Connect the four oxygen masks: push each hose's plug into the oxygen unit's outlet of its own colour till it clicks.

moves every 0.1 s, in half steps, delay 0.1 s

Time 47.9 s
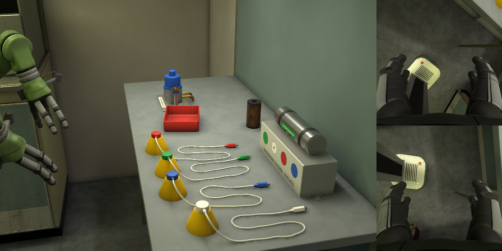C524 R401622454504592539600493506126t518426647i518574647m482574647r482426647e327591442 L395622534529596497558480421126t518574647i518426647m482426647r482574647e310600543

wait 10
B502499502
B509498507
R500500500 L500500500 B518495515
B526493522
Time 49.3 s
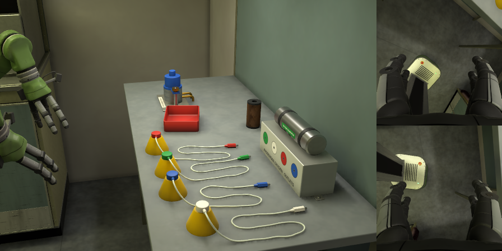C524 R402622455505592539599492507126t518426647i518574647m482574647r482426647e329591441 L395622534529596497559479422126t518574647i518426647m482426647r482574647e311600543

B534491529
B542489534
B549488540
B554487545
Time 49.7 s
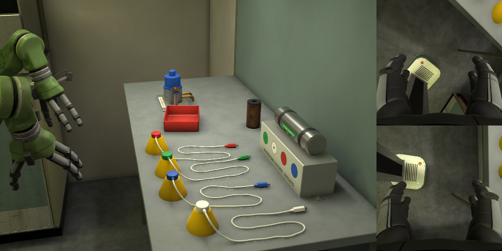C524 R419622458501592539599492515126t518426647i518574647m482574647r482426647e347591439 L406622536529596499565480427126t518574647i518426647m482426647r482574647e321600538

B557486548
B561485551
B563486552
B564486553
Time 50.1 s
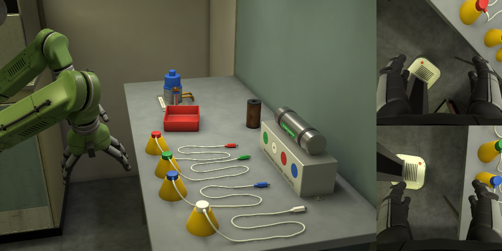C524 R447622467496592539595492529126t518426647i518574647m482574647r482426647e378591437 L423622542529596504575480437126t518574647i518426647m482426647r482574647e339600532

B562485552
B560485550
B557486547
B552488543
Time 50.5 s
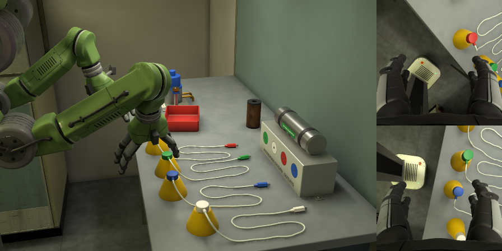C524 R477622481489592538590493543126t518426647i518574647m482574647r482426647e413591441 L441622552528596508584480449126t518574647i518426647m482426647r482574647e359600529

B546489538
B539490533
B532491527
B524494520
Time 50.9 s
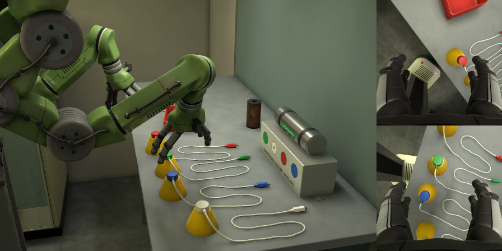C524 R497622495485592536584493554126t518426647i518574647m482574647r482426647e438590448 L453622561527596511589480459126t518574647i518426647m482426647r482574647e374600528

B515496513
B506498506
hold
hold
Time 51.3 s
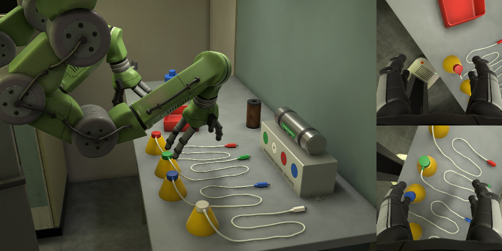C524 R504622501483592535582493557126t518426647i518574647m482574647r482426647e447590451 L457622565526596512591480463126t518574647i518426647m482426647r482574647e379600528

hold
hold
hold
R511488509499492492500t500505500i500495500m500495500r500505500
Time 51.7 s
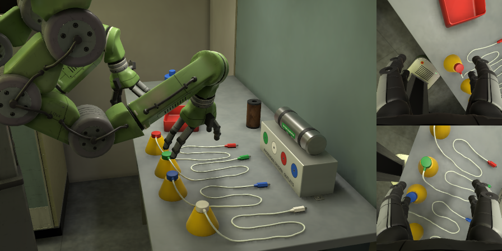C524 R503622500484592535582492557126t518426647i518574647m482574647r482426647e447591451 L456622564526596512591480463126t518574647i518426647m482426647r482574647e380600529

R519472521501482480500t500510500i500490500m500490500r500510500e516502509
R528456535502468467500t500511500i500489500m500489500r500511500
R539450544501458456500t500509500i500489500m500489500r500511500
R545456552496452449500t500507500i500489500m500489500r500511500
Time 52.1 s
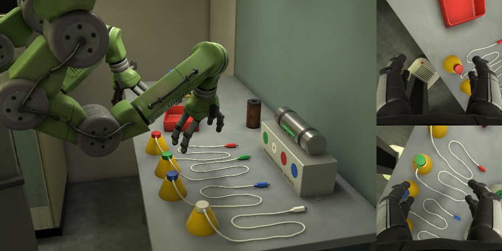C524 R508617504492594534572482567112t518436647i518564647m482564647r482436647e450590453 L457622565526596513591480463126t518574647i518426647m482426647r482574647e380601529

R548470554493448447500t500505500i500489500m500489500r500511500
R548488554488446446500t500505500i500489500m500489500r500511500
R547508550484448445500t500506499i500489498m500489498r500511498
R544530548480448446500t500508500i500489494m500489494r500511494
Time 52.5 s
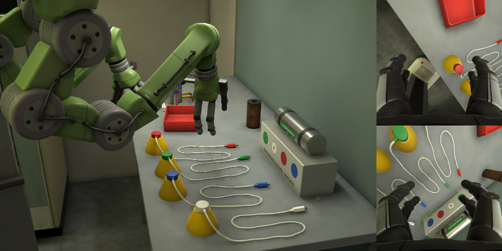C524 R519611516516594530530467589091t518444647i518551647m482551647r482449647e456590458 L457622565526596512591480463126t518574647i518426647m482426647r482574647e380601529

R542546546477448447500t500509500i500488488m500488488r500512488
R536560541475454452500t500509498i500488486m500488486r500512486
R528564535475462458500t500509494i500489490m500489490r500511490
R522554524482472469500t500509490i500490495m500490495r500510495
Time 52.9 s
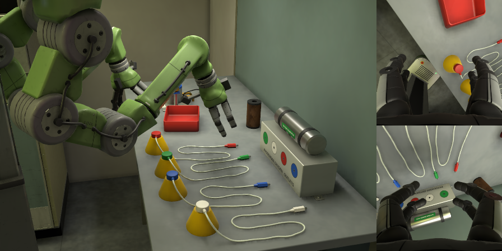C524 R529619526540588524484481597063t518455646i518534635m482534635r482466635e455597461 L457622565526596512591480463126t518574647i518426647m482426647r482574647e380601529

R512538513488482480500t500510487i500491498m500491498r500509498
R503520505t500510490i500494500m500494500r500506500
R500506500498498496500t500508494i500497500m500497500r500503500
Rt500507498
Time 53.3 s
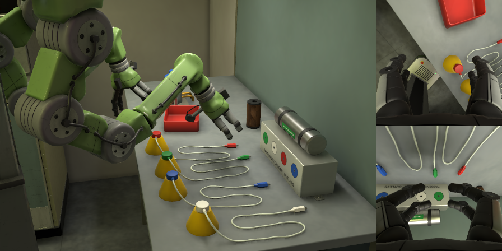C524 R533628530550584521468495595038t518469633i518523631m482523631r482477631e454601461 L457622565526596512591480463126t518574647i518426647m482426647r482574647e380601529

Rt500504501
Rt500501499i500495498m500495498r500505498
Rt500502500i500499500m500499500r500501500
Rt500504499i500496499m500496499r500504499
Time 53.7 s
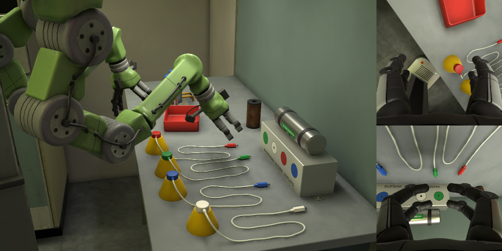C524 R533628530551583521468495595030t518475631i518521630m482521630r482479630e454601461 L457622565526596512591480463126t518574647i518426647m482426647r482574647e380601529

Rt500503500i500502501m500502501r500498501
hold
hold
hold
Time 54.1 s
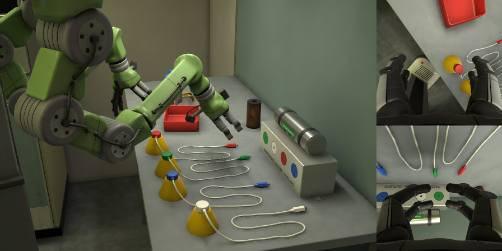C524 R533628529551583521468495595027t518478630i518521630m482521630r482479630e454601461 L457622565526596512591480463126t518574647i518426647m482426647r482574647e380601529

R498500499
R497500497
hold
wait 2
R501506498498500506500t500502500i500498499m500498499r500502499
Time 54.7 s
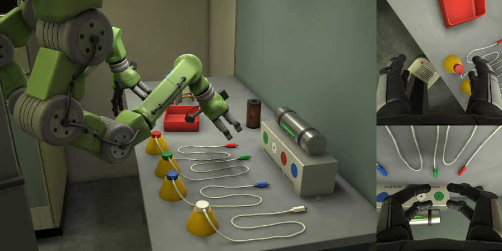C524 R532628529551583521468495595028t518478630i518521631m482521631r482479631e454601460 L457622565526596512591480463126t518574647i518426647m482426647r482574647e380601529

R506516500494500513500t500505498i500493497m500493497r500507497
R513528500492500522500t500502499i500497499m500497499r500503499
R517536501490500528500t500505498i500493497m500493497r500507497
R517542501487500531500t500499502i500503502m500503502r500497502
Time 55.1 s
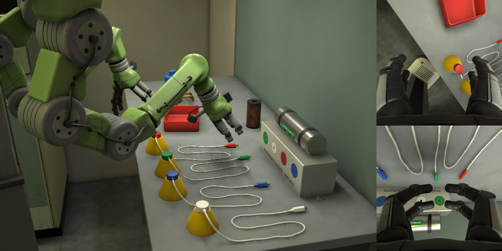C524 R534632529543588518468496595020t518481629i518517629m482517629r482483629e457599464 L457622565526596512591480463126t518574647i518426647m482426647r482574647e380601529

R516544503486500532500t500498502
R517544501486500532500
R517542501487500531500t500499500
R517540501487500531500
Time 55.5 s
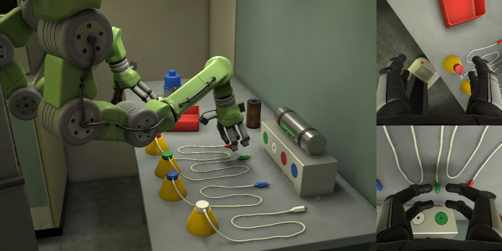C524 R537641530521597509469498595023t518480631i518519631m482519631r482481631e469595473 L457622565526596512591480463126t518574647i518426647m482426647r482574647e380601529

R516536500488500529500
R510534501492500519500
R504534498496500507500t500504500i500497500m500497500r500503500
R500526497t500506500i500495500m500495500r500505500
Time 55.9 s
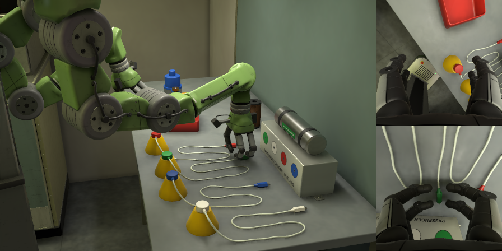C524 R540650530501600500470500595024t518480630i518520631m482520631r482480631e481590480 L457622565526596512591480463126t518574647i518426647m482426647r482574647e380601529

R497516497i500495500m500495500r500505500
R498508499t500503500i500495500m500495500r500505500
R498504499500500500500t500502500i500495500m500495500r500505500
Rt500502500i500495500m500495500r500505500
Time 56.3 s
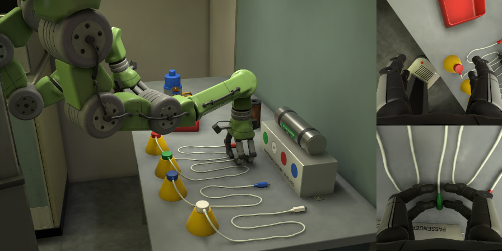C524 R540655530500600500470500595013t518486631i518515631m482515631r482485631e481592480 L457622565526596512591480463126t518574647i518426647m482426647r482574647e380601529

Rt500503500i500495500m500500499r500500499
Rt500503500i500495500
Rt500504500i500495500m500500499r500500499
Rt500504500i500495500
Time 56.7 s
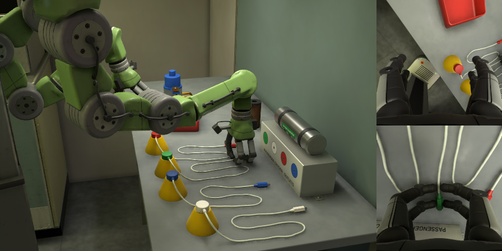C524 R540655530500600500470500595003t518489631i518509631m482514631r482486631e481592480 L457622565526596512591480463126t518574647i518426647m482426647r482574647e380601529

Rt500504500i500494500
Rt500505499i500494499
Rt500505496i500491494m500492496r500508496
Rt500515488i500477482m500478486r500522486
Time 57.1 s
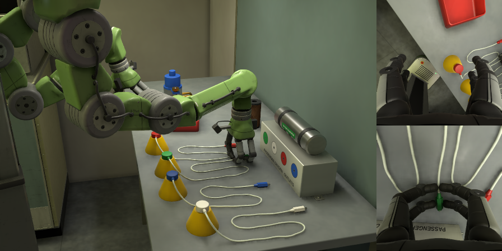C524 R540654530500600500470500595000t518491632i518507632m482514631r482485631e481592480 L457622565526596512591480463126t518574647i518426647m482426647r482574647e380601529

Rt500522480i500468468m500469474r500532474
Rt500523480i500467468m500469474r500532473
R498494499t500521482i500468470m500470476r500531476
R498480499t500521482i500468469m500470475r500531475
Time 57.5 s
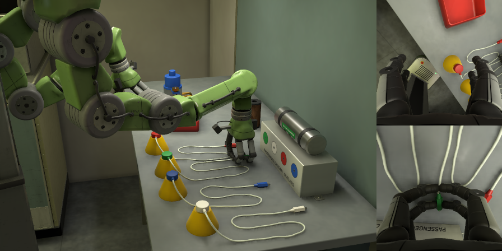C524 R540655530500600500470500595000t518494630i518506630m482511629r482488629e481592480 L457622565526596512591480463126t518574647i518426647m482426647r482574647e380601529

R500462500i500467468m500469474r500532474
R503442503t500522481r500532473
R508440509501504498500i500466467m500468473
R517458520502512494500i500466466r500533472
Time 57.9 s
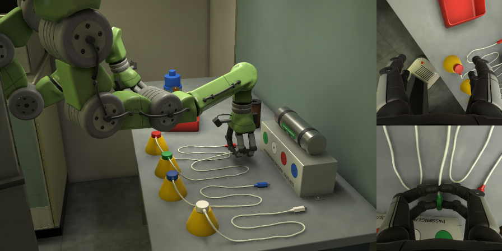C524 R541647530500600500470500595000t518494630i518506631m482511629r482488629e481589481 L457622565526596512591480463126t518574647i518426647m482426647r482574647e380601529

R520478522502514494500
R517490520502512494500
R511496512501508496500
hold
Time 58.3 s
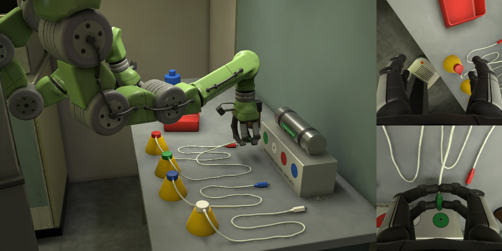C524 R545641535504600501478500597000t518494630i518506631m482511629r482488629e484586484 L457622565526596512591480463126t518574647i518426647m482426647r482574647e380601529

R498496499
hold
hold
Rm500468472
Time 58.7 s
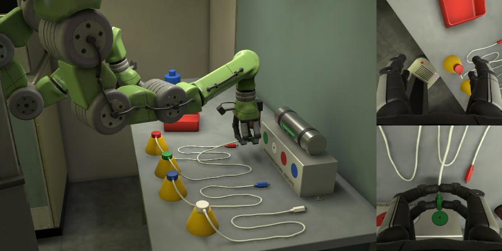C524 R545641535505600501479500598000t518494630i518506631m482511629r482488629e484586484 L457622565526596512591480463126t518574647i518426647m482426647r482574647e380601529

hold
R501498498
R507498501
R514498502
R517498501
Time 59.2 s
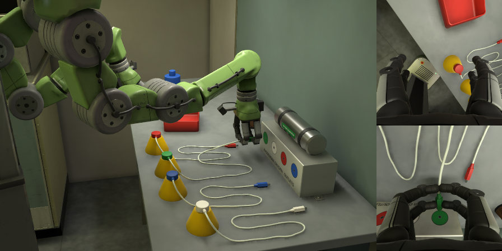C524 R547641536505600501479500598000t518494630i518506631m482511629r482488629e485586485 L457622565526596512591480463126t518574647i518426647m482426647r482574647e380601529

R517498501
R514498502
R510498501
R507498501
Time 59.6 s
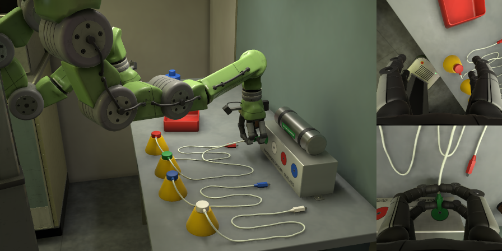C524 R550642536505600501479500598000t518494630i518506631m482511629r482488629e488584486 L457622565526596512591480463126t518574647i518426647m482426647r482574647e380601529

R509496502
R510498501
R512498502t501522481
R514496502
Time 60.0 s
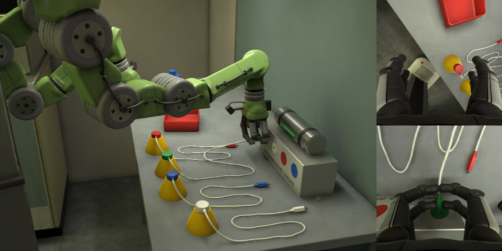C524 R552642537505600501479500598000t518494630i518506631m482511629r482488629e490583487 L457622565526596512591480463126t518574647i518426647m482426647r482574647e380601529

R517496501
R523496504
R526496504i500467467
R529496503
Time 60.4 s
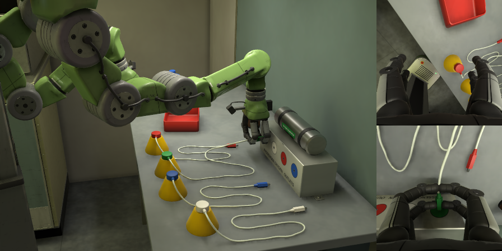C524 R553642537504600501480500598000t519494630i518505630m482511629r482488629e491582488 L456622565527596512591480463126t518574647i518426647m482426647r482574647e380601529

R529496503
hold
hold
hold
R514498502
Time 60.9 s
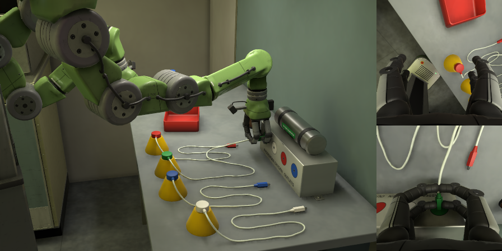C524 R554641537504600501480500598000t519494630i518505630m482511629r482488629e492582489 L456622565527596512591479463126t518574647i518426647m482426647r482574647e380601529

R506498500i500467468m500468473r500533472
R501498498t499514488i500476479m500476482r500525482
R497498497t499498497i500497494m500494495r500507495
Rt500486501i500514500m500509501r500492501
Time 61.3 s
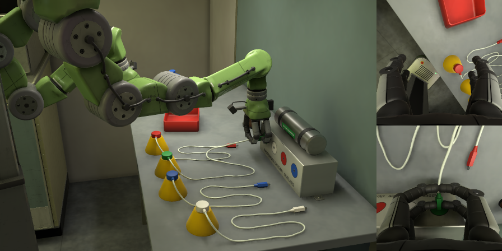C524 R554641537505600501480500598000t519493630i518505630m482511629r482488629e491582488 L457622565526596512591480463126t518574647i518426647m482426647r482574647e380601529

Rt500485501i500518500m500512501r500490501
Rt500486502i500518502m500513503r500489502
Rt500495500i500508501m500506501r500494501
Rt499500500i500501500m500501500r500499500
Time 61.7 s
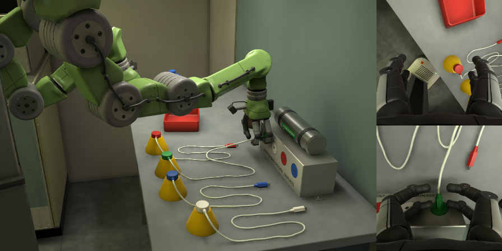C524 R554641537505600501479500598030t519477631i518523630m482522631r482478630e491583488 L457622565526596512591480463126t518574647i518426647m482426647r482574647e380601529

Rt500502500m500499500r500501500
Ri500499500
hold
R496492499501500496500
R491478498502502491500
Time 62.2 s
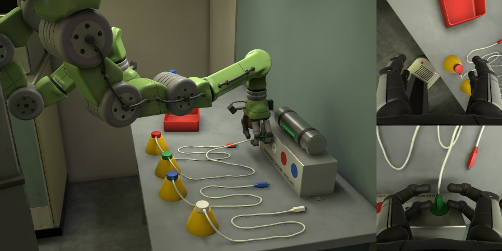C524 R554641537505600501479500598028t519478631i518522630m482522631r482478630e491583488 L457622565526596512591480463126t518574647i518426647m482426647r482574647e380601529

R487464491503504484500
R481454482504506477500
R479458456505506473500
R480476425505506473500
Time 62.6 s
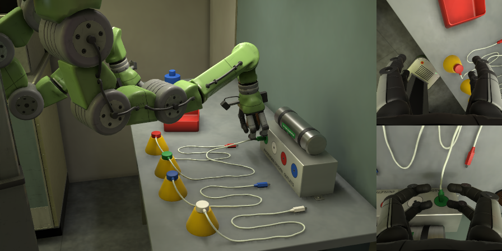C524 R551633535519598504482500598028t519478631i518522630m482522631r482478630e484586484 L457622565526596512591480463126t518574647i518426647m482426647r482574647e380601529

R482492404505506473500
R486500396502506473500
R484504395502506476500
R483508396502504476500
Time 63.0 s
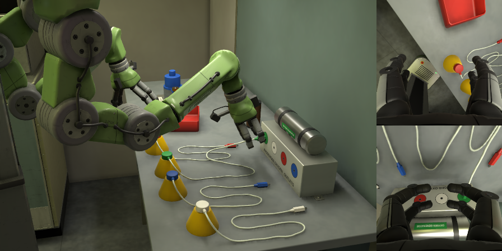C524 R548631515539592506486500599028t519478631i518522630m482522631r482478630e468596469 L457622565526596512591480463126t518574647i518426647m482426647r482574647e380601529

R483514402501504480500
R483518412502504486500e432514445
R486520430499502492500
R489516451500502494500
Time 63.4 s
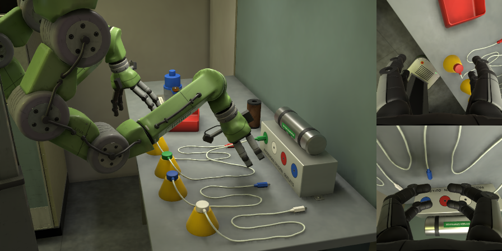C524 R545634495550586506489499599028t519478631i518522630m482522631r482478630e452603454 L457622565526596512591480463126t518574647i518426647m482426647r482574647e380601529

R495510472
hold
R498502499
hold
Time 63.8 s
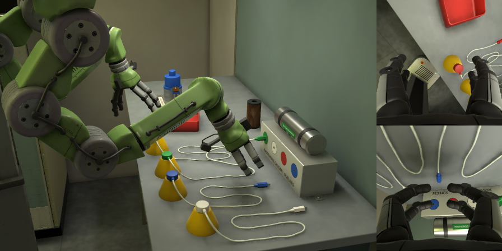C524 R544636490552585506489500599028t519478631i518522630m482522631r482478630e446603451 L457622565526596512591480463126t518574647i518426647m482426647r482574647e380600529

hold
R501504498499500504500i500498499m500498499r500502499
R504510498498500512500t500506497i500490496m500490496r500510496
R507516501498500521500t500501499i500498499m500497499r500502499
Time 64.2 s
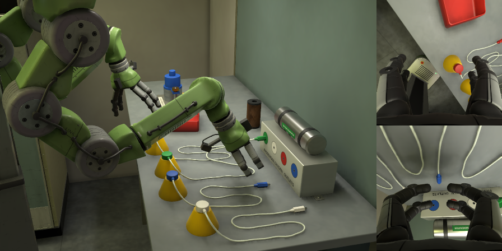C524 R544637490550587505489500599027t519479630i518521630m482521630r482479630e447603451 L457622565526596512591480463126t518574647i518426647m482426647r482574647e380600529

R509522502497500529500t500506498i500491497m500491497r500509497
R510526501496498533500t500499502i500503503m500504503r500496503
R510526501496498533500
R510526501496500533500m500505502
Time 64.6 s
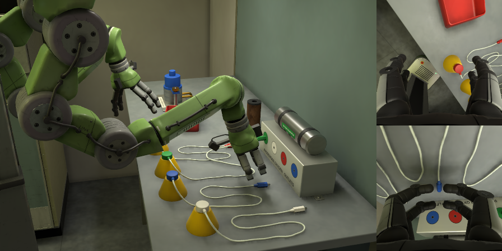C524 R546642490530595503488500599018t519482630i518516629m482516629r482484629e457601456 L457622565526596512591480463126t518574647i518426647m482426647r482574647e380600529

R510526501496500533500
R508524499497500531500t500499500i500501500
R507522501497500529500
R506524500497500519500
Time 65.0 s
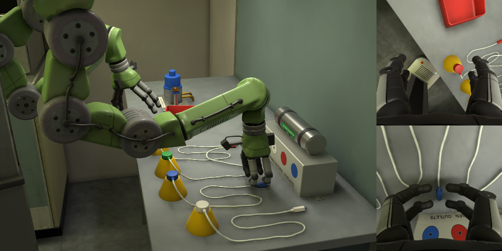C524 R547648490506600501488500599023t519480631i518520631m482520630r482480631e471596461 L457622565526596512591480463126t518574647i518426647m482426647r482574647e380600529

R501528498499500507500t500504500i500497500m500497500r500503500
R498524499t500506500i500495500m500495500r500505500
R497514500i500495500r500505500
R497508500500500500500t500503500i500495500m500495500r500505500
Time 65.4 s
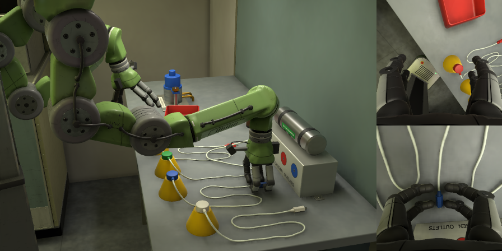C524 R548654490500600500488500599016t519485631i518516631m482516630r482483631e476596462 L457622565526596512591480463126t518574647i518426647m482426647r482574647e380600529

R498504499t500502500i500495500m500495500r500505500
Rt500503500i500495500m500495500r500505500
Rt500503500i500495500m500501500r500500499
Rt500504500i500495500
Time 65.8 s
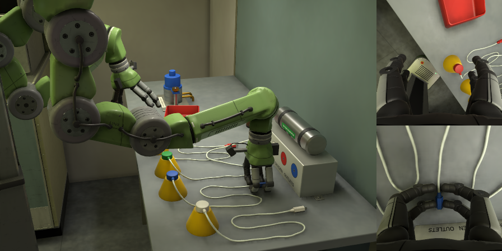C524 R548654490500600500488500599007t519488631i518511631m482513631r482486632e476596462 L457622565526596512591480463126t518574647i518426647m482426647r482574647e380600529

Rt500504500i500495500r500500499
Rt500504500i500495500
Rt500504500i500494500
Rt500505499i500496499
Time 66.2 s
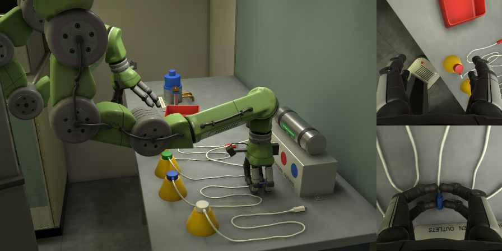C524 R548654490500600500488500599000t519491632i518507632m482515631r482486631e476596462 L457622565526596512591480463126t518574647i518426647m482426647r482574647e380600529

Rt500509493i500485489m500485492r500514492
Rt500518484i500472475m500473480r500527480
Rt500521482i500469471m500471477r500529477
Rt500518485i500471476m500474481r500527481
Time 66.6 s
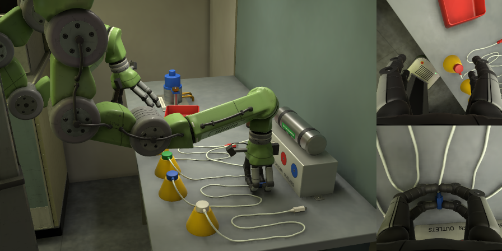C524 R548654490500600500488500599000t519493630i518506631m482512629r482488629e476596462 L457622565526596512591480463126t518574647i518426647m482426647r482574647e380600529

R498494499t500518485i500471476
R498480499t500519485i500471475m500473480r500528480
R501462498t500519484i500470474m500472479r500528479
R504442495i500470473m500472478r500529478
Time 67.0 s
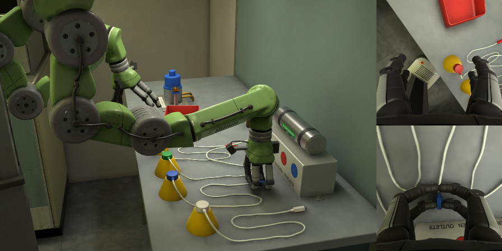C524 R548652490500600500488500599000t519493630i518506630m482512629r482488629e476596462 L457622565526596512591480463126t518574647i518426647m482426647r482574647e380600529

R513442488500496497500t499520483m500471477r500530477
R529458475501490493500i500469472r500530476
R536478470501486493500t500521482i500469471m500470476r500531475
R531490476501488496500m500470475
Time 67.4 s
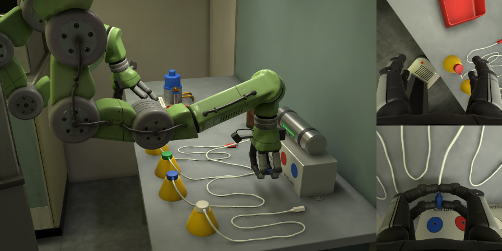C524 R552642487503600500484500599000t518494630i518505630m482512629r482488629e478592462 L457622565526596512591480463126t518574647i518426647m482426647r482574647e380600529

R519496484501494496500i500468470m500469475r500532474
R506498492t500522481i500468469m500469474r500532473
Ri500467468m500468473r500533472
R497496500t499523479i500467467m500468472
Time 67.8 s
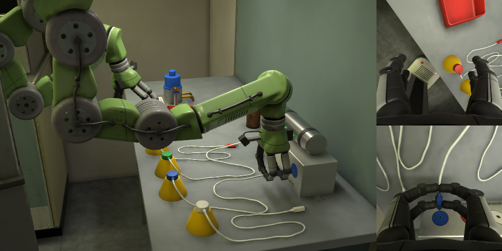C524 R556641484506600501479500598000t519493631i518506631m482512629r482488629e480591461 L457622565526596512591480463126t518574647i518426647m482426647r482574647e380600529

hold
Ri500467466
Rr500534471
hold
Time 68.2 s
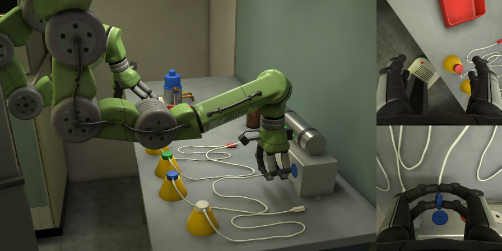C524 R556641484506600501480500598000t518493631i518506631m482512629r482487629e480591461 L457622565526596512591480463126t518574647i518426647m482426647r482574647e380600529

R503500500
R510500503i500466466
R517500504
R519500506
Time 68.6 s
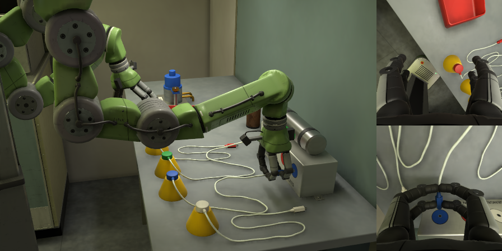C524 R558641484506600501480500598000t518493631i518506631m482512629r482488630e481591461 L457622565526596512591480463126t518574647i518426647m482426647r482574647e380600529

R517500504
R513498503
R510498501
R507498501
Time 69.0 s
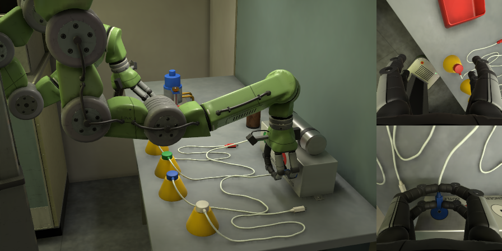C524 R562641485505600501480500598000t518493631i518506631m482512629r482488630e485590462 L457622565526596512591480463126t518574647i518426647m482426647r482574647e380600529

R507498501
R512498502
R513500503
R516498503
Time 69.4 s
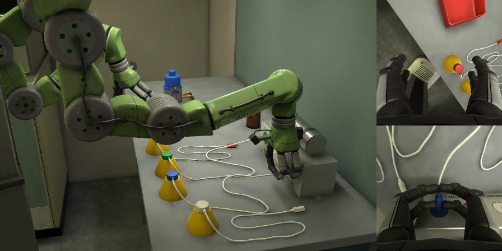C524 R563642486505600501480500598000t518493631i518506631m482512629r482488630e487589463 L456622565526596512591480463126t518574647i518426647m482426647r482574647e380600529

R519498503
R523500504
R526500504
R530498505
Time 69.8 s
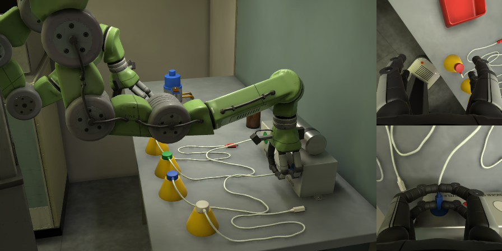C524 R565641486506600501480500598000t518493631i518506631m482512629r482488630e489589463 L456622564527596512591479463126t518574647i518426647m482426647r482574647e380600529

hold
R526500504
hold
hold
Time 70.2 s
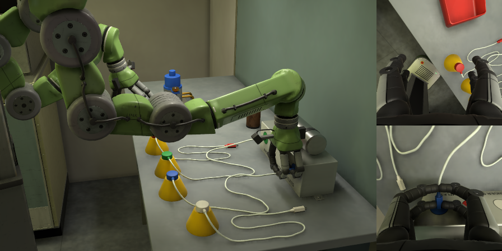C524 R565641486505600501480500598000t518493631i518506631m482511629r482487630e490588464 L455622564527596512591479463126t518574647i518426647m482426647r482574647e380600529

R517500501
R510500501t501523479i500467466m500468473r500533471
R503500500t501515486i500475478m500476482r500526481
R498500499t500499495i500497493m500494495r500508494
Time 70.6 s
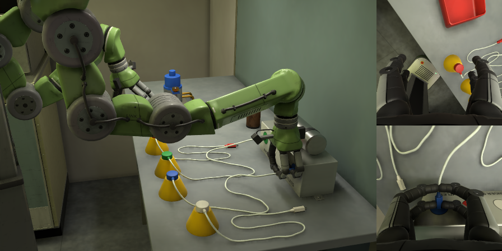C524 R565641486506600501480500598000t518493631i518506631m482511629r482487630e489589464 L456622565526596512591480463126t518574647i518426647m482426647r482574647e380600529

Rt500487500i500514499m500509501r500493500
Rt500485501i500518500m500511502r500490501
R499500502t500487502i500518502m500513503r500489502
Rt500495500i500508501m500506501r500494501
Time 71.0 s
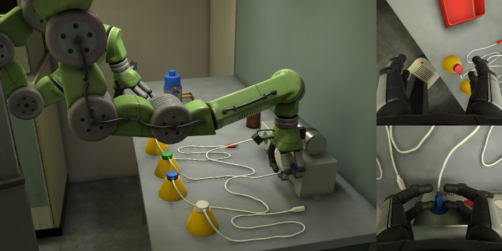C524 R565642486506600501480500598023t519480630i518519630m482519630r482481630e488589463 L457622565526596512591480463126t518574647i518426647m482426647r482574647e380600529

Rt500500501i500501500m500501500r500499500
Rt500501500i500498500
Rt500501500r500501500
hold
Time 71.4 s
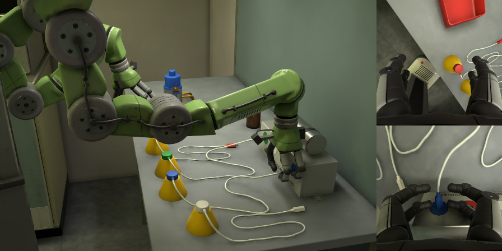C524 R565642486506600501480500598028t519478630i518522630m482522630r482478630e488589463 L457622565526596512591480463126t518574647i518426647m482426647r482574647e380600529

R496492499500500497500
R494480498501500493500e481498494
R490468494503498484500e467504490
R485458490505498478500e450512484
R485462474505498473500e443522478
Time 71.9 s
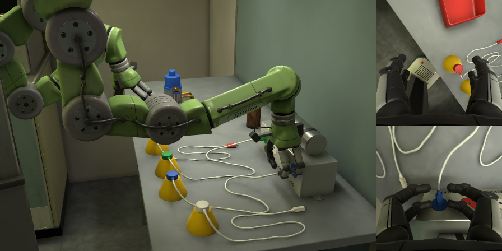C524 R564638486512599502479501598028t519478630i518522630m482522630r482478630e484589462 L457622565526596512591480463126t518574647i518426647m482426647r482574647e379600528

R490478453505500470500e437530470
R497498435505500470500
R501510425506498468500
R501514425505498470500
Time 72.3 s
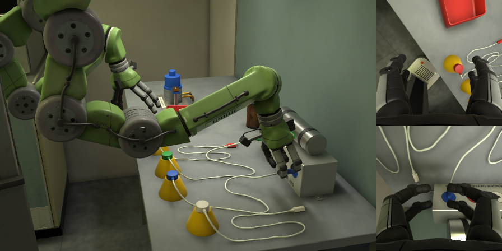C524 R563633477532594506479501598028t519478630i518522630m482522630r482478630e471595456 L457622565526596512591480463126t518574647i518426647m482426647r482574647e380600529

R500512432505500473500
R500510448504500477500
R499506465501500483500
R500502479501500490500
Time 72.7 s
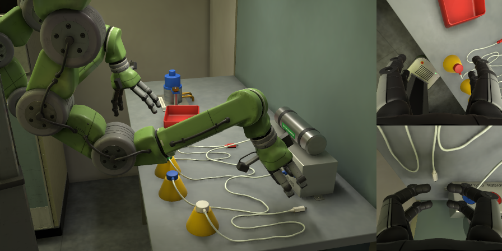C524 R564635463550586510478502597028t519478630i518522630m482522630r482478630e458602451 L457622564526596512591480463126t518574647i518426647m482426647r482574647e380600529

hold
hold
R497500500
hold
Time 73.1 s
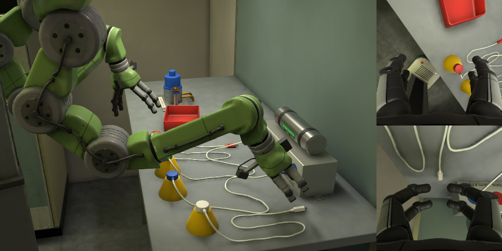C524 R564636460554583510478503597028t519478630i518522630m482522630r482478630e456603451 L457622565526596512591480463126t518574647i518426647m482426647r482574647e380600529

R500502500499500504500t500501500i500498500m500498500r500502500
R500508500498500509500t500506497i500491496m500490496r500510496
R503514500496500517500t500501499i500498499m500497499r500502499
R504520501495500525500t500506498i500491496m500491496r500509496
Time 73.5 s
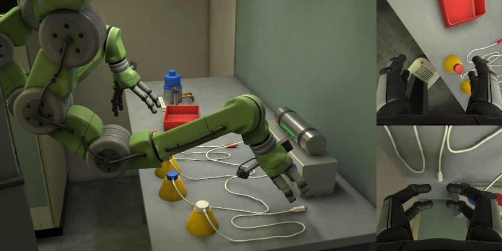C524 R564637460552585509478503597023t519480630i518519629m482519630r482481629e457603451 L457622565526596512591480463126t518574647i518426647m482426647r482574647e380600529

R506522502495500530500t500499502i500503502m500504502r500496502
R506526502494500535500t500498502
R506526502493500536500
R506526502493500536500m500502501
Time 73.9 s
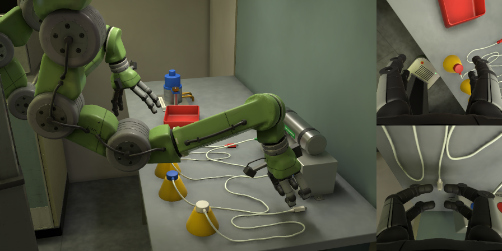C524 R565642460532595506477502597020t519481630i518517629m482518629r482482629e469599452 L457622565526596512591480463126t518574647i518426647m482426647r482574647e380600529

R506526502493502533500
R504522501494502532500
R502522501495500525500
R502526501496500515500
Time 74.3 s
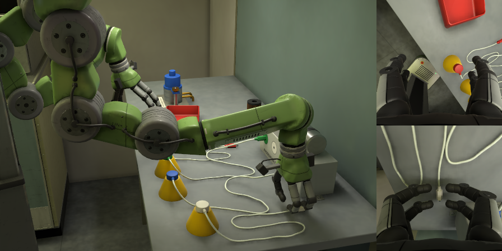C524 R565648461507600501478500598023t519480631i518519630m482520630r482480630e484592453 L457622565526596512591480463126t518574647i518426647m482426647r482574647e380600529

R499528502498500506500t500506500i500496500m500495500r500504500
R497520500
R497512500t500505500i500496500m500495500r500504500
R498506499t500503500i500496500m500495500r500504500
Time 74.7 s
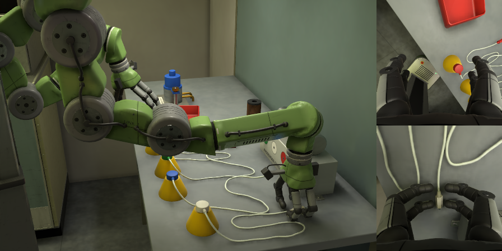C524 R566654461500600499478501597016t519484631i518517630m482517630r482483630e489592454 L457622565526596512591480463126t518574647i518426647m482426647r482574647e379600529

Rt500503500i500496500m500495500r500504500
Ri500496500m500498500r500505500
Rt500503500i500496501m500501500r500499500
Rt500504500i500496501
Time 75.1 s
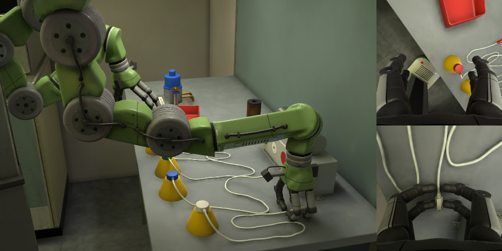C524 R566655461500600499478501597008t519488631i518512630m482513631r482486631e489592454 L457622565526596512591480463126t518574647i518426647m482426647r482574647e380600529

Rt500504500i500495500
Rt500504500i500495500
Rt500504500i500495500
Ri500494500
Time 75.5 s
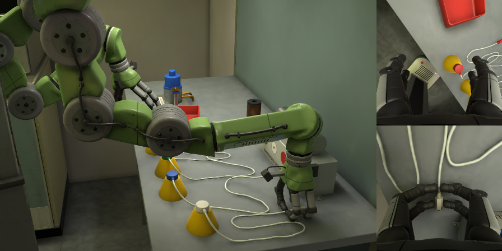C524 R566655461500600500478501598001t519491631i518509631m482514631r482484631e489592454 L457622565526596512591480463126t518574647i518426647m482426647r482574647e380600529

Rt500504497i500492496m500493497r500507497
Rt500514489i500478483m500478486r500522487
Rt500518485i500473477m500474481r500526482
R497500500t500515488i500477482m500479486r500522486
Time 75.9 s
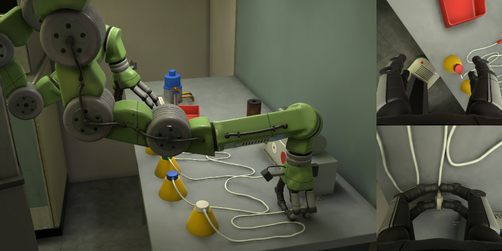C524 R566655461500600499478501597000t519493631i518507631m482512629r482487629e489592454 L457622565526596512591480463126t518574647i518426647m482426647r482574647e380600529

R493486502t500513490i500479484m500481488r500520488
R489466504t499514490i500478484m500480488
R484438510t499514489i500477483m500479487r500521487
R477416517t500515489i500477482m500479486r500522486
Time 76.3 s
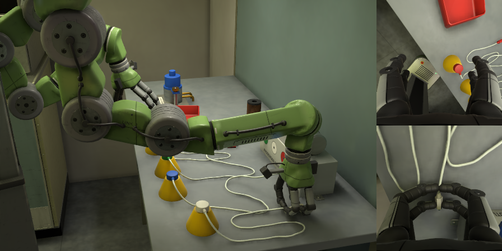C524 R565651461500600500478501597000t519493630i518507631m482511629r482487629e488591454 L457622565526596512591480463126t518574647i518426647m482426647r482574647e380600529

R472422545t500515488i500476481m500478485e486466514 Le500502500
R469442573t500516488r500523485e485474524
R469468595501502498500i500475480m500477484r500524484e487492531
R473488603t500516487i500475479m500476483e490504533
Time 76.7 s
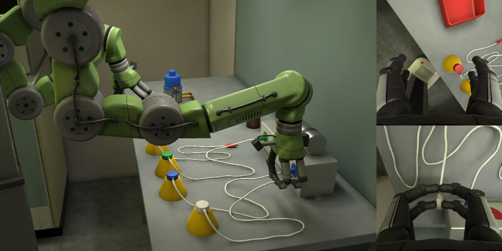C524 R560637470501600499478501597000t518494630i518506630m482511629r482487629e484586457 L457622564526596513591480463126t518574647i518426647m482426647r482574647e380600529

R473498606501500498500t500517487i500474479r500525483e493506536
R475498604503500497500t500517486i500473478m500475482r500526482e496502536
R473498606503502497500t500518486i500473477m500474481
R472498604503502497500t500518485i500472476r500527481
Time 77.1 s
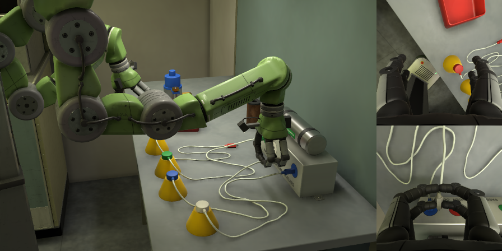C524 R555635493503600500479501598000t518494630i518506630m482511629r482487629e482587465 L457622565526596512591480463126t518574647i518426647m482426647r482574647e380601529

R475506597m500473480r500527480
R479518587504500498500t500519485i500471475m500473479r500528480
R485526558t500519484i500471474m500472478r500528479
R491528529i500470473r500529478
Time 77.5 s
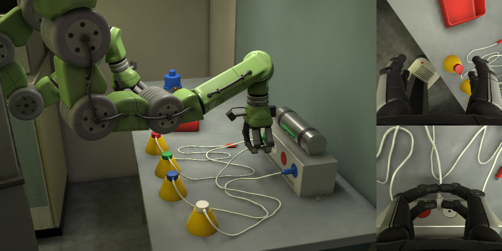C524 R550637514504600501480500598000t518494630i518506630m482511629r482487629e483588474 L457622565526596512591480463126t518574647i518426647m482426647r482574647e380601529

R495520509t500520483m500471476r500529477
R498508499i500469472r500530477
Ri500469471m500470475r500530476
Rt501521483r500531475
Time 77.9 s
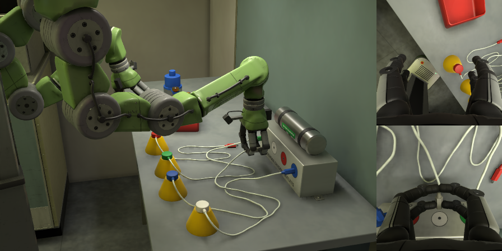C524 R549642518505600502480499598000t518495629i518505630m482511629r482487629e482590475 L457622565526596512591480463126t518574647i518426647m482426647r482574647e380601529

R498498499t501521482i500469470m500469474
Ri500469469m500468473r500532474
Rt500522481m500468472r500532473
R498496499i500469468r500533472
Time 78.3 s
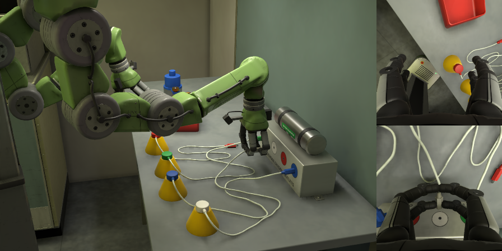C524 R549642518505600502480499598000t519495629i518504630m482511629r482488629e482590475 L457622565526596512591480463126t518574647i518426647m482426647r482574647e380601529

hold
hold
hold
R507498501
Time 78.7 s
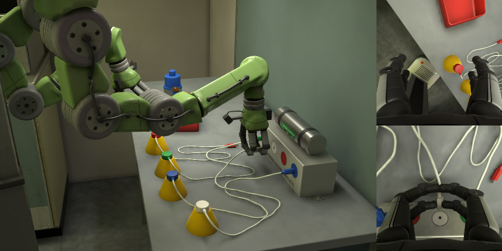C524 R549641518505600502480499598000t519495629i518505630m482511629r482488629e482590475 L457622565526596512591480463126t518574647i518426647m482426647r482574647e380601529

R516498503
R520498504
R520500504
R516500503
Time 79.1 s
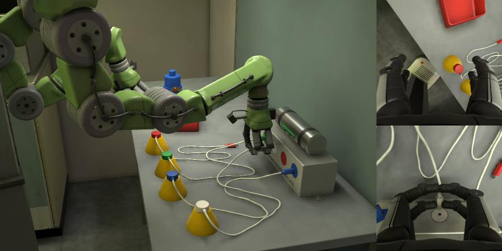C524 R552641519504600502479499598000t519495629i518505630m482511629r482488629e485589476 L457622565526596512591480463126t518574647i518426647m482426647r482574647e380601529

R512498502
R509498502
R509498502
R510498501
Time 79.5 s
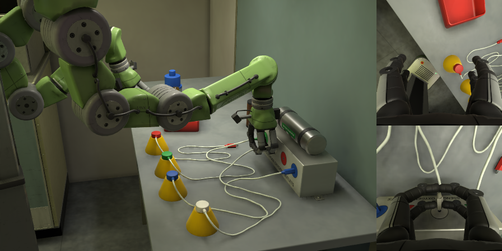C524 R555641520504600502479499598000t519495629i518505630m482511629r482488629e488588477 L457622565526596512591480463126t518574647i518426647m482426647r482574647e380601529

R510498501
R514498502
R519498503
R521498502
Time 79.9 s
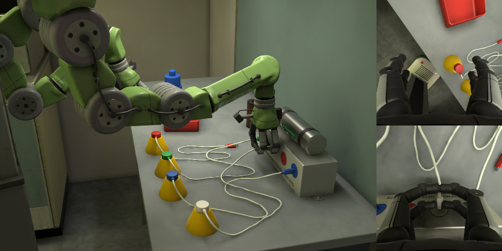C524 R557641520504600502480499598000t519495629i518505630m482511629r482488629e489587478 L456622565526596512591480463126t518574647i518426647m482426647r482574647e380601529

R524498502500500497500m500467472
R527498505
R525498505
hold
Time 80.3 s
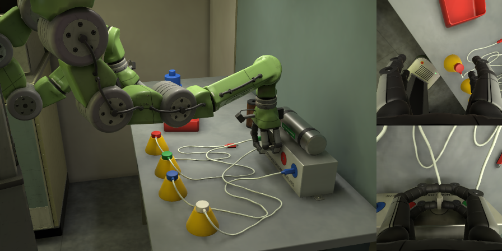C524 R558641521505600502480499598000t519495629i518505630m482511629r482487629e491586479 L456622564527596512591479463126t518574647i518426647m482426647r482574647e380601529

hold
hold
R517498501
R508498499t499521482i500469469m500468472r500532473
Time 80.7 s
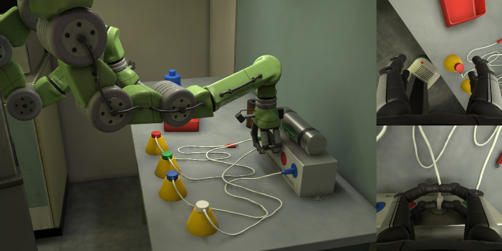C524 R558641520505600502480499598000t519495629i518505630m482511629r482488629e491586479 L456622564527596512591479463126t518574647i518426647m482426647r482574647e380601529

R503498500t499514488i500477479m500475481r500525481
R498498499t499497498i500498494m500494495r500507495
Rt500485501i500515500m500509501r500492501
R498500499t500483502i500519501m500511501r500490501
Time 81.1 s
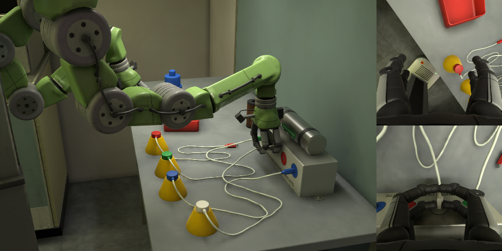C524 R558641520505600502480499598000t519492628i518505629m482512629r482487629e490587478 L457622565526596512591480463126t518574647i518426647m482426647r482574647e380601529

Rt500486502i500518502m500513502r500489502
Rt500495501i500508501m500506501r500495501
Rt500500501i500501501m500501501
Rt500502500
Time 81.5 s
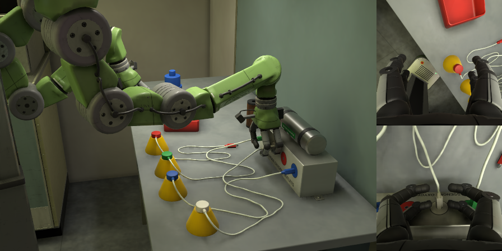C524 R558641520505600502480499598031t519476631i518524630m482523630r482477630e490587478 L457622565526596512591480463126t518574647i518426647m482426647r482574647e380601529

Rr500501500
Ri500499500
R496492499501500498500
R494480498505502494500
R488468498510504488500
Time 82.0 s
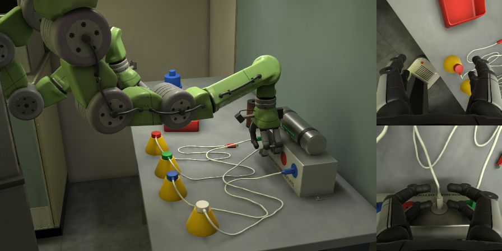C524 R558641520506600502480499598028t519478631i518522631m482522631r482478630e489587478 L457622565526596512591480463126t518574647i518426647m482426647r482574647e380601529

R480456502514506480500
R467460517518508476500
R454474539519508474500e437534481
R444488557522508474500e429534482
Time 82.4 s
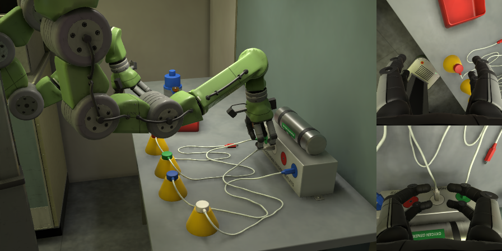C524 R554633522519597511483492598028t519478631i518522631m482522631r482478630e480592474 L457622565526596512591480463126t518574647i518426647m482426647r482574647e380601529

R440496567522506474500e432536481
R439502569521506476500
R440506565518506479500
R443512561516506482500
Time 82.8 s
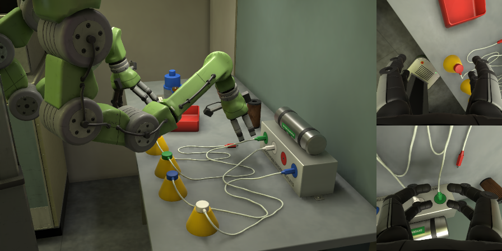C524 R543632536538589524486480597028t519478631i518522631m482522631r482478630e466600470 L457622565526596512591480463126t518574647i518426647m482426647r482574647e380601529

R442518559510504488500
R450518549506502492500
R465514536504500495500
R480510520
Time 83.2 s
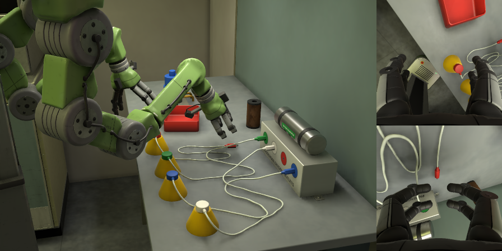C524 R531635549548583529487474596028t519478631i518522631m482522631r482478630e459604470 L457622565526596512591480463126t518574647i518426647m482426647r482574647e380601529

hold
hold
hold
hold
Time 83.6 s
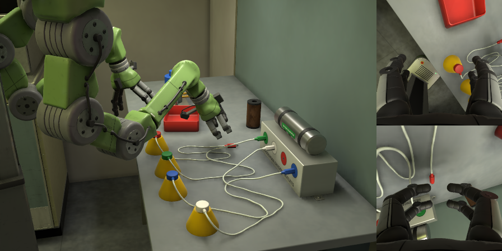C524 R529636552549582530487474596028t519478631i518522631m482522631r482478630e458605471 L457622565526596512591480463126t518574647i518426647m482426647r482574647e380601529

R500502497498500506500t500502500i500498500m500498500r500502500
R501508498494500510500t500503499i500495498m500495498r500505499
R504516501489500519500t500501500i500498500m500498500r500501501
R507524501484500525500t500503499i500494498m500494498r500505498
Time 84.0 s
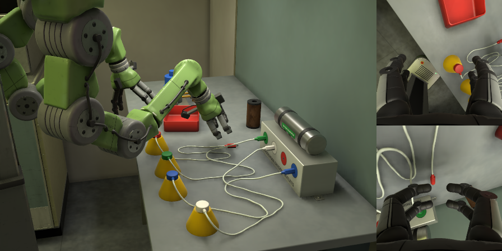C524 R529637552545585528487475596024t519480630i518520631m482520630r482480630e460604472 L457622565526596512591480463126t518574647i518426647m482426647r482574647e380601529

R510524501483500530500t500500501i500501501m500501501r500499501
R510526501481502531500
R510524501481500531500i500503501
R508524499481500531500t500499500r500499500
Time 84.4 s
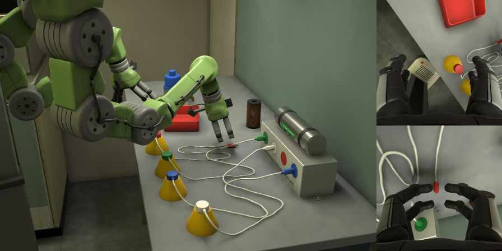C524 R531643552526595516492485599021t519481631i518518630m482518630r482481630e468598481 L457622565526596512591480463126t518574647i518426647m482426647r482574647e380601529

R506522500483500530500
R506522500484500525500
R504524498487500518500
R501528498494500510500t500504500i500497500m500497500r500503500
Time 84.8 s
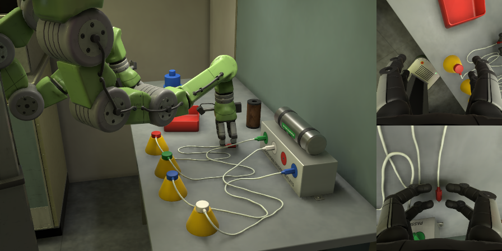C524 R532649552505600503494497600024t519480631i518520631m482520631r482481631e479590491 L457622565526596512591480463126t518574647i518426647m482426647r482574647e380601529

R501524498t500506500i500495500m500495500r500505500
R500516497i500495500m500495500r500505500
R500508497t500503500i500495500m500495500r500505500
Rt500503500i500495500m500495500r500505500
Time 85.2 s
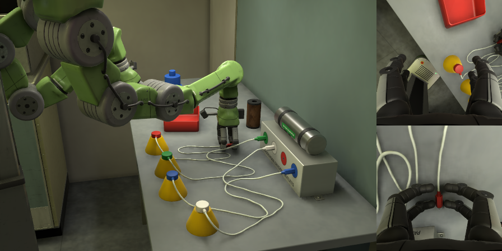C524 R532654552500600500494500600015t519485631i518516631m482516631r482484631e482589493 L457622565526596512591480463126t518574647i518426647m482426647r482574647e380601529

R498500499i500495500m500495500r500505500
Rt500503500i500495500m500500499r500499500
Rt500504500i500495500r500499499
Rt500504500i500495500
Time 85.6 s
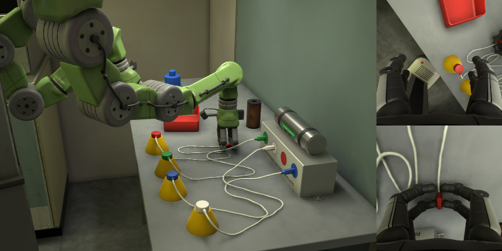C524 R532654552500600501494499600006t519488631i518510631m482513631r482486631e482589493 L457622565526596512591480463126t518574647i518426647m482426647r482574647e380601529

Rt500504500i500495500
Rt500505499i500494499
Ri500493499
Rt500504496i500492495m500494497r500506497
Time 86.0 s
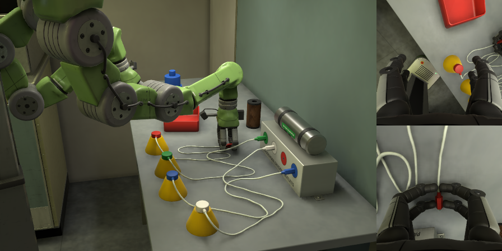C524 R532654552500600501494499600000t519491632i518507632m482514630r482486630e482589493 L457622565526596512591480463126t518574647i518426647m482426647r482574647e380601529

Rr500506498
Rt500505496m500494498
hold
R500494497m500496499
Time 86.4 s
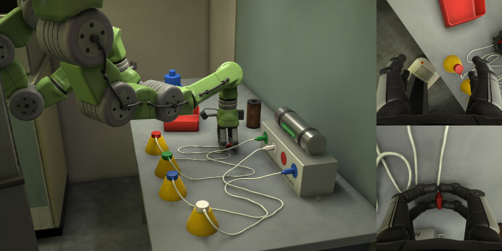C524 R532654552500600501494499600000t519491631i518506632m482512629r482487630e482589493 L457622565526596512591480463126t518574647i518426647m482426647r482574647e380601529

R500478494
R502454491
R504428485
R510420469
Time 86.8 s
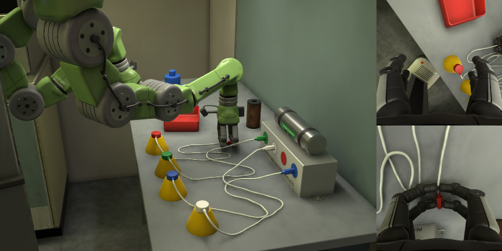C524 R532650551500600501494499600000t519491632i518506632m482512630r482487630e482588492 L457622565526596512591480463126t518574647i518426647m482426647r482574647e380601529

R521430447500496500500
R529452425498494499500
R535476409500492497500i500492495m500495497r500505497e499494452
R539492402500492497500t500506496i500491495m500494497r500506497
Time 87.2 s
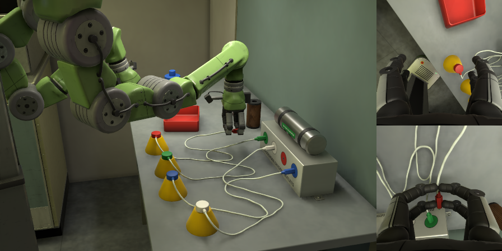C524 R537635541501600501492499600000t519491632i518506632m482512630r482487630e482585487 L457622565526596512591480463126t518574647i518426647m482426647r482574647e380601529

R539498402498492499500i500491494r500507497
R537502403497490497500t500507495i500490493m500493496r500508496
R539500405498490496500i500489493m500492496
R536504408500492497500t500508495i500488493m500491495r500509495
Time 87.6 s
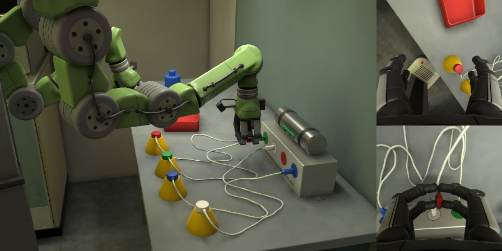C524 R545635520503600501485499599000t519491631i518506631m482512630r482487630e481586476 L457622565526596512591480463126t518574647i518426647m482426647r482574647e380601529

R531514417498494499500i500487492m500490495r500510495
R523524436498496499500t500509494m500490494r500511494
R514530462i500486491m500489494r500512494
R506526484t500510493i500485490m500488493r500513493
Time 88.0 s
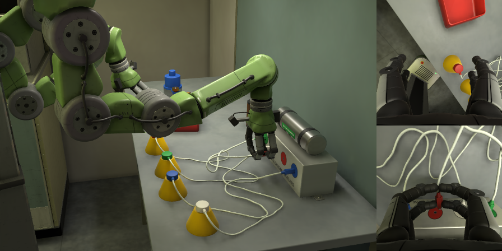C524 R552638503504600502481499598000t519491631i518506631m482512630r482487630e481588468 L457622565526596512591480463126t518574647i518426647m482426647r482574647e380601529

R501512496498500499500m500487493
Rt499511493i500484489m500487492r500514492
Ri500483489m500486492
Rt500511492i500482488m500485491r500516491
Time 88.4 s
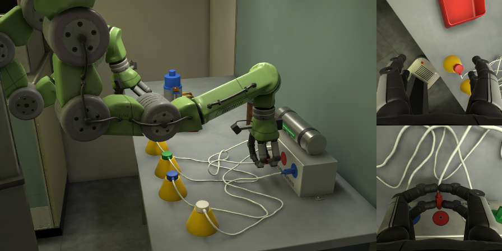C524 R553641501505600501480500598000t519492631i518506631m482511630r482487630e481590467 L457622565526596512591480463126t518574647i518426647m482426647r482574647e380601529

Rt500512492i500482487m500484490r500516490
R506498502i500481487r500517490
R513496503t500513491i500480486m500483489r500518489
R516496506i500479485m500482488r500519488
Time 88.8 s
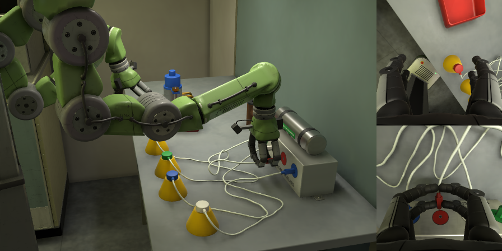C524 R554641501505600501480500598000t518492631i518506631m482511630r482487630e481589468 L457622565526596512591480463126t518574647i518426647m482426647r482574647e380601529

R516496506t500514490
R515496504i500478484m500481487r500520487
R512496502t500515489i500477483m500480486
R510498501i500477482r500521486
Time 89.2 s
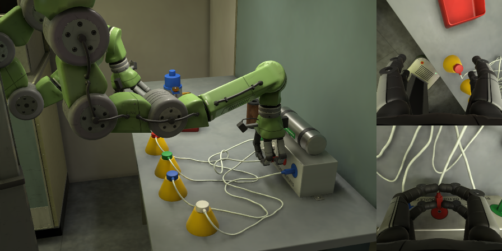C524 R558641502504600501480500598000t519492631i518506631m482511630r482487630e485588469 L457622565526596512591480463126t518574647i518426647m482426647r482574647e380601529

R509498502i500476481m500479485r500522485
R509498502t500516488m500478485r500523485
R510498501i500475480m500478484r500523484
R514496502t500517487m500477483r500524483
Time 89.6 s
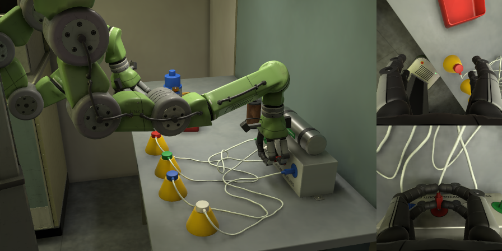C524 R559641503504600501480500598000t519493631i518506631m482511630r482487630e487587470 L457622565526596512591480463126t518574647i518426647m482426647r482574647e380601529

R516496503i500474479m500476483
R519496503t500518486i500473478m500476482r500525482
R523496504m500475482r500526481
R526496504t500518485i500472476m500475481
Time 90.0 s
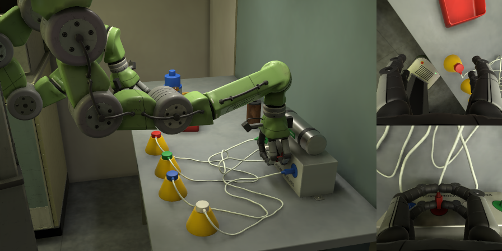C524 R560641503504600501481500598000t519493631i518506631m482511630r482487630e489587471 L456622564527596512591480463126t518574647i518426647m482426647r482574647e380601529

R529496503t500519485m500474481r500527480
Ri500471475m500474480r500528479
Rt500520484m500473479r500529478
Ri500470473m500473478
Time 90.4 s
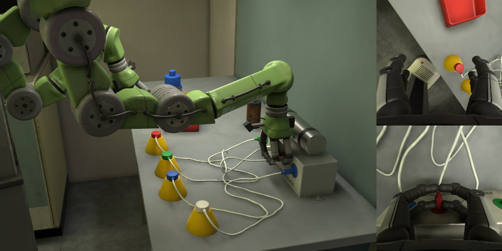C524 R562641504504600501481500598000t518493631i518506631m482511630r482487630e491586471 L456622564527596512591479463126t518574647i518426647m482426647r482574647e380601529

Rt500520483i500469473m500472478r500530477
Rt500521483i500469472m500472477r500530476
R514496502t500521482i500469471m500471476r500531475
R507496501e496492499 Le500502500
R503498500t500515487i500476480m500477483r500524482
R498498499t500500496i500496494m500494495r500508494
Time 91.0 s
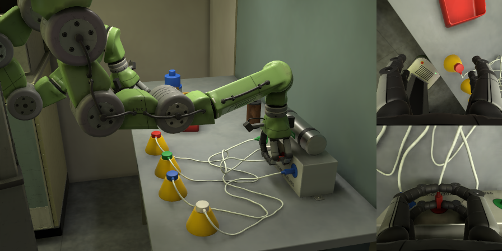C524 R562641504504600501481500598000t518493631i518506631m482511630r482487630e490586471 L456622565526596512591480463126t518574647i518426647m482426647r482574647e380601529

R498498499t500487501i500513500m500509501r500494500
Rt500485501i500517500m500512501r500491500
Rt500485501i500517501m500513502r500489501
Rt500495500i500508501m500506501r500494501
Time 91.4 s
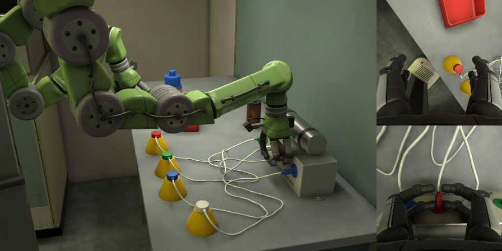C524 R562641504505600501480500598016t519482631i518515630m482517630r482483630e489586471 L457622565526596512591480463126t518574647i518426647m482426647r482574647e380601529

R496498499r500498501
Rt500502500i500499500m500499500
Ri500499500r500501500
hold
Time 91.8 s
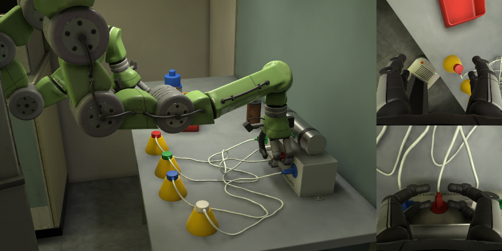C524 R561641503505600501480500598029t519477631i518523631m482523631r482477631e489586471 L457622565526596512591480463126t518574647i518426647m482426647r482574647e380601529

R496490499501500496500
R491472498503500490500
R478454495504500483500t500495500i500505500m500505500r500495500
R461436490505498475500t500489501i500511501m500511501r500489501
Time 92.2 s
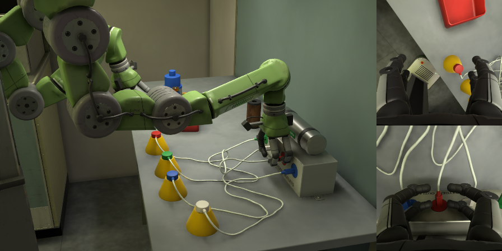C524 R561638503508600502480500598028t519478631i518522631m482522630r482478631e486587470 L457622565526596512591480463126t518574647i518426647m482426647r482574647e380601529

R442430488506498471500t500487506i500516509m500516509r500484509
R425434483506500468500t500487512i500514512m500515512r500486512
R413440482507500467500t500492509i500509509m500509509r500491509
R416446481506500468500
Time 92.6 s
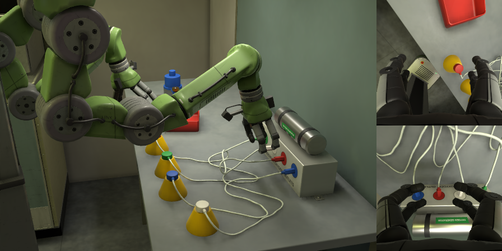C524 R550625501529595506480500598058t519464638i518538639m482538639r482462639e468591463 L457622565526596512591480463126t518574647i518426647m482426647r482574647e380601529

R429454485505502473500
R449468489504502483500
R470484493502500491500
R488494495501500496500t500499500
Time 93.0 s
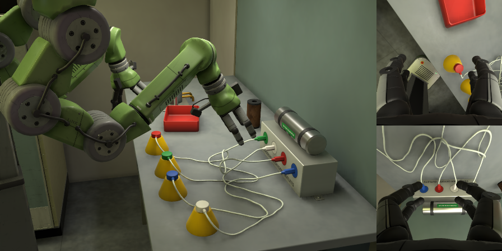C524 R536614498548587510480500598065t519460642i518541643m482541643r482459643e450595453 L456622565526596512591480463126t518574647i518426647m482426647r482574647e380601529

hold
R500500500
hold
hold
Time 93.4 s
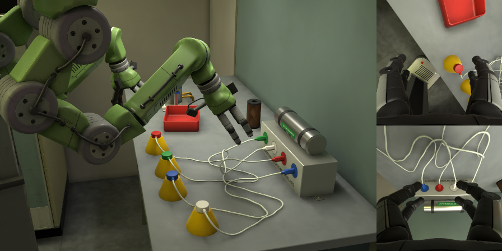C524 R534613498550586511480500598066t519459642i518541643m482541643r482459643e448596452 L457622565526596512591480463126t518574647i518426647m482426647r482574647e380601529

hold
hold
hold
hold
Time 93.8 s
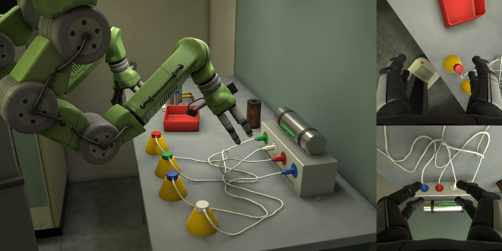C524 R534613498549586510480500598066t519459642i518541643m482541643r482459643e448596452 L457622565526596512591480463126t518574647i518426647m482426647r482574647e380601529

hold
hold
hold
hold
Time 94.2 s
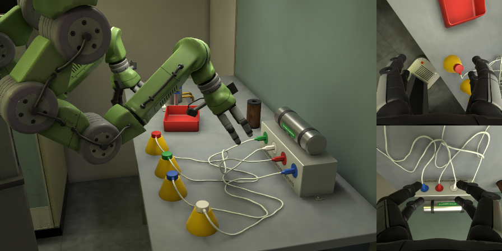C524 R534613498549586510480500598066t519459642i518541643m482541643r482459643e448596452 L457622565526596512591480463126t518574647i518426647m482426647r482574647e380601529

done
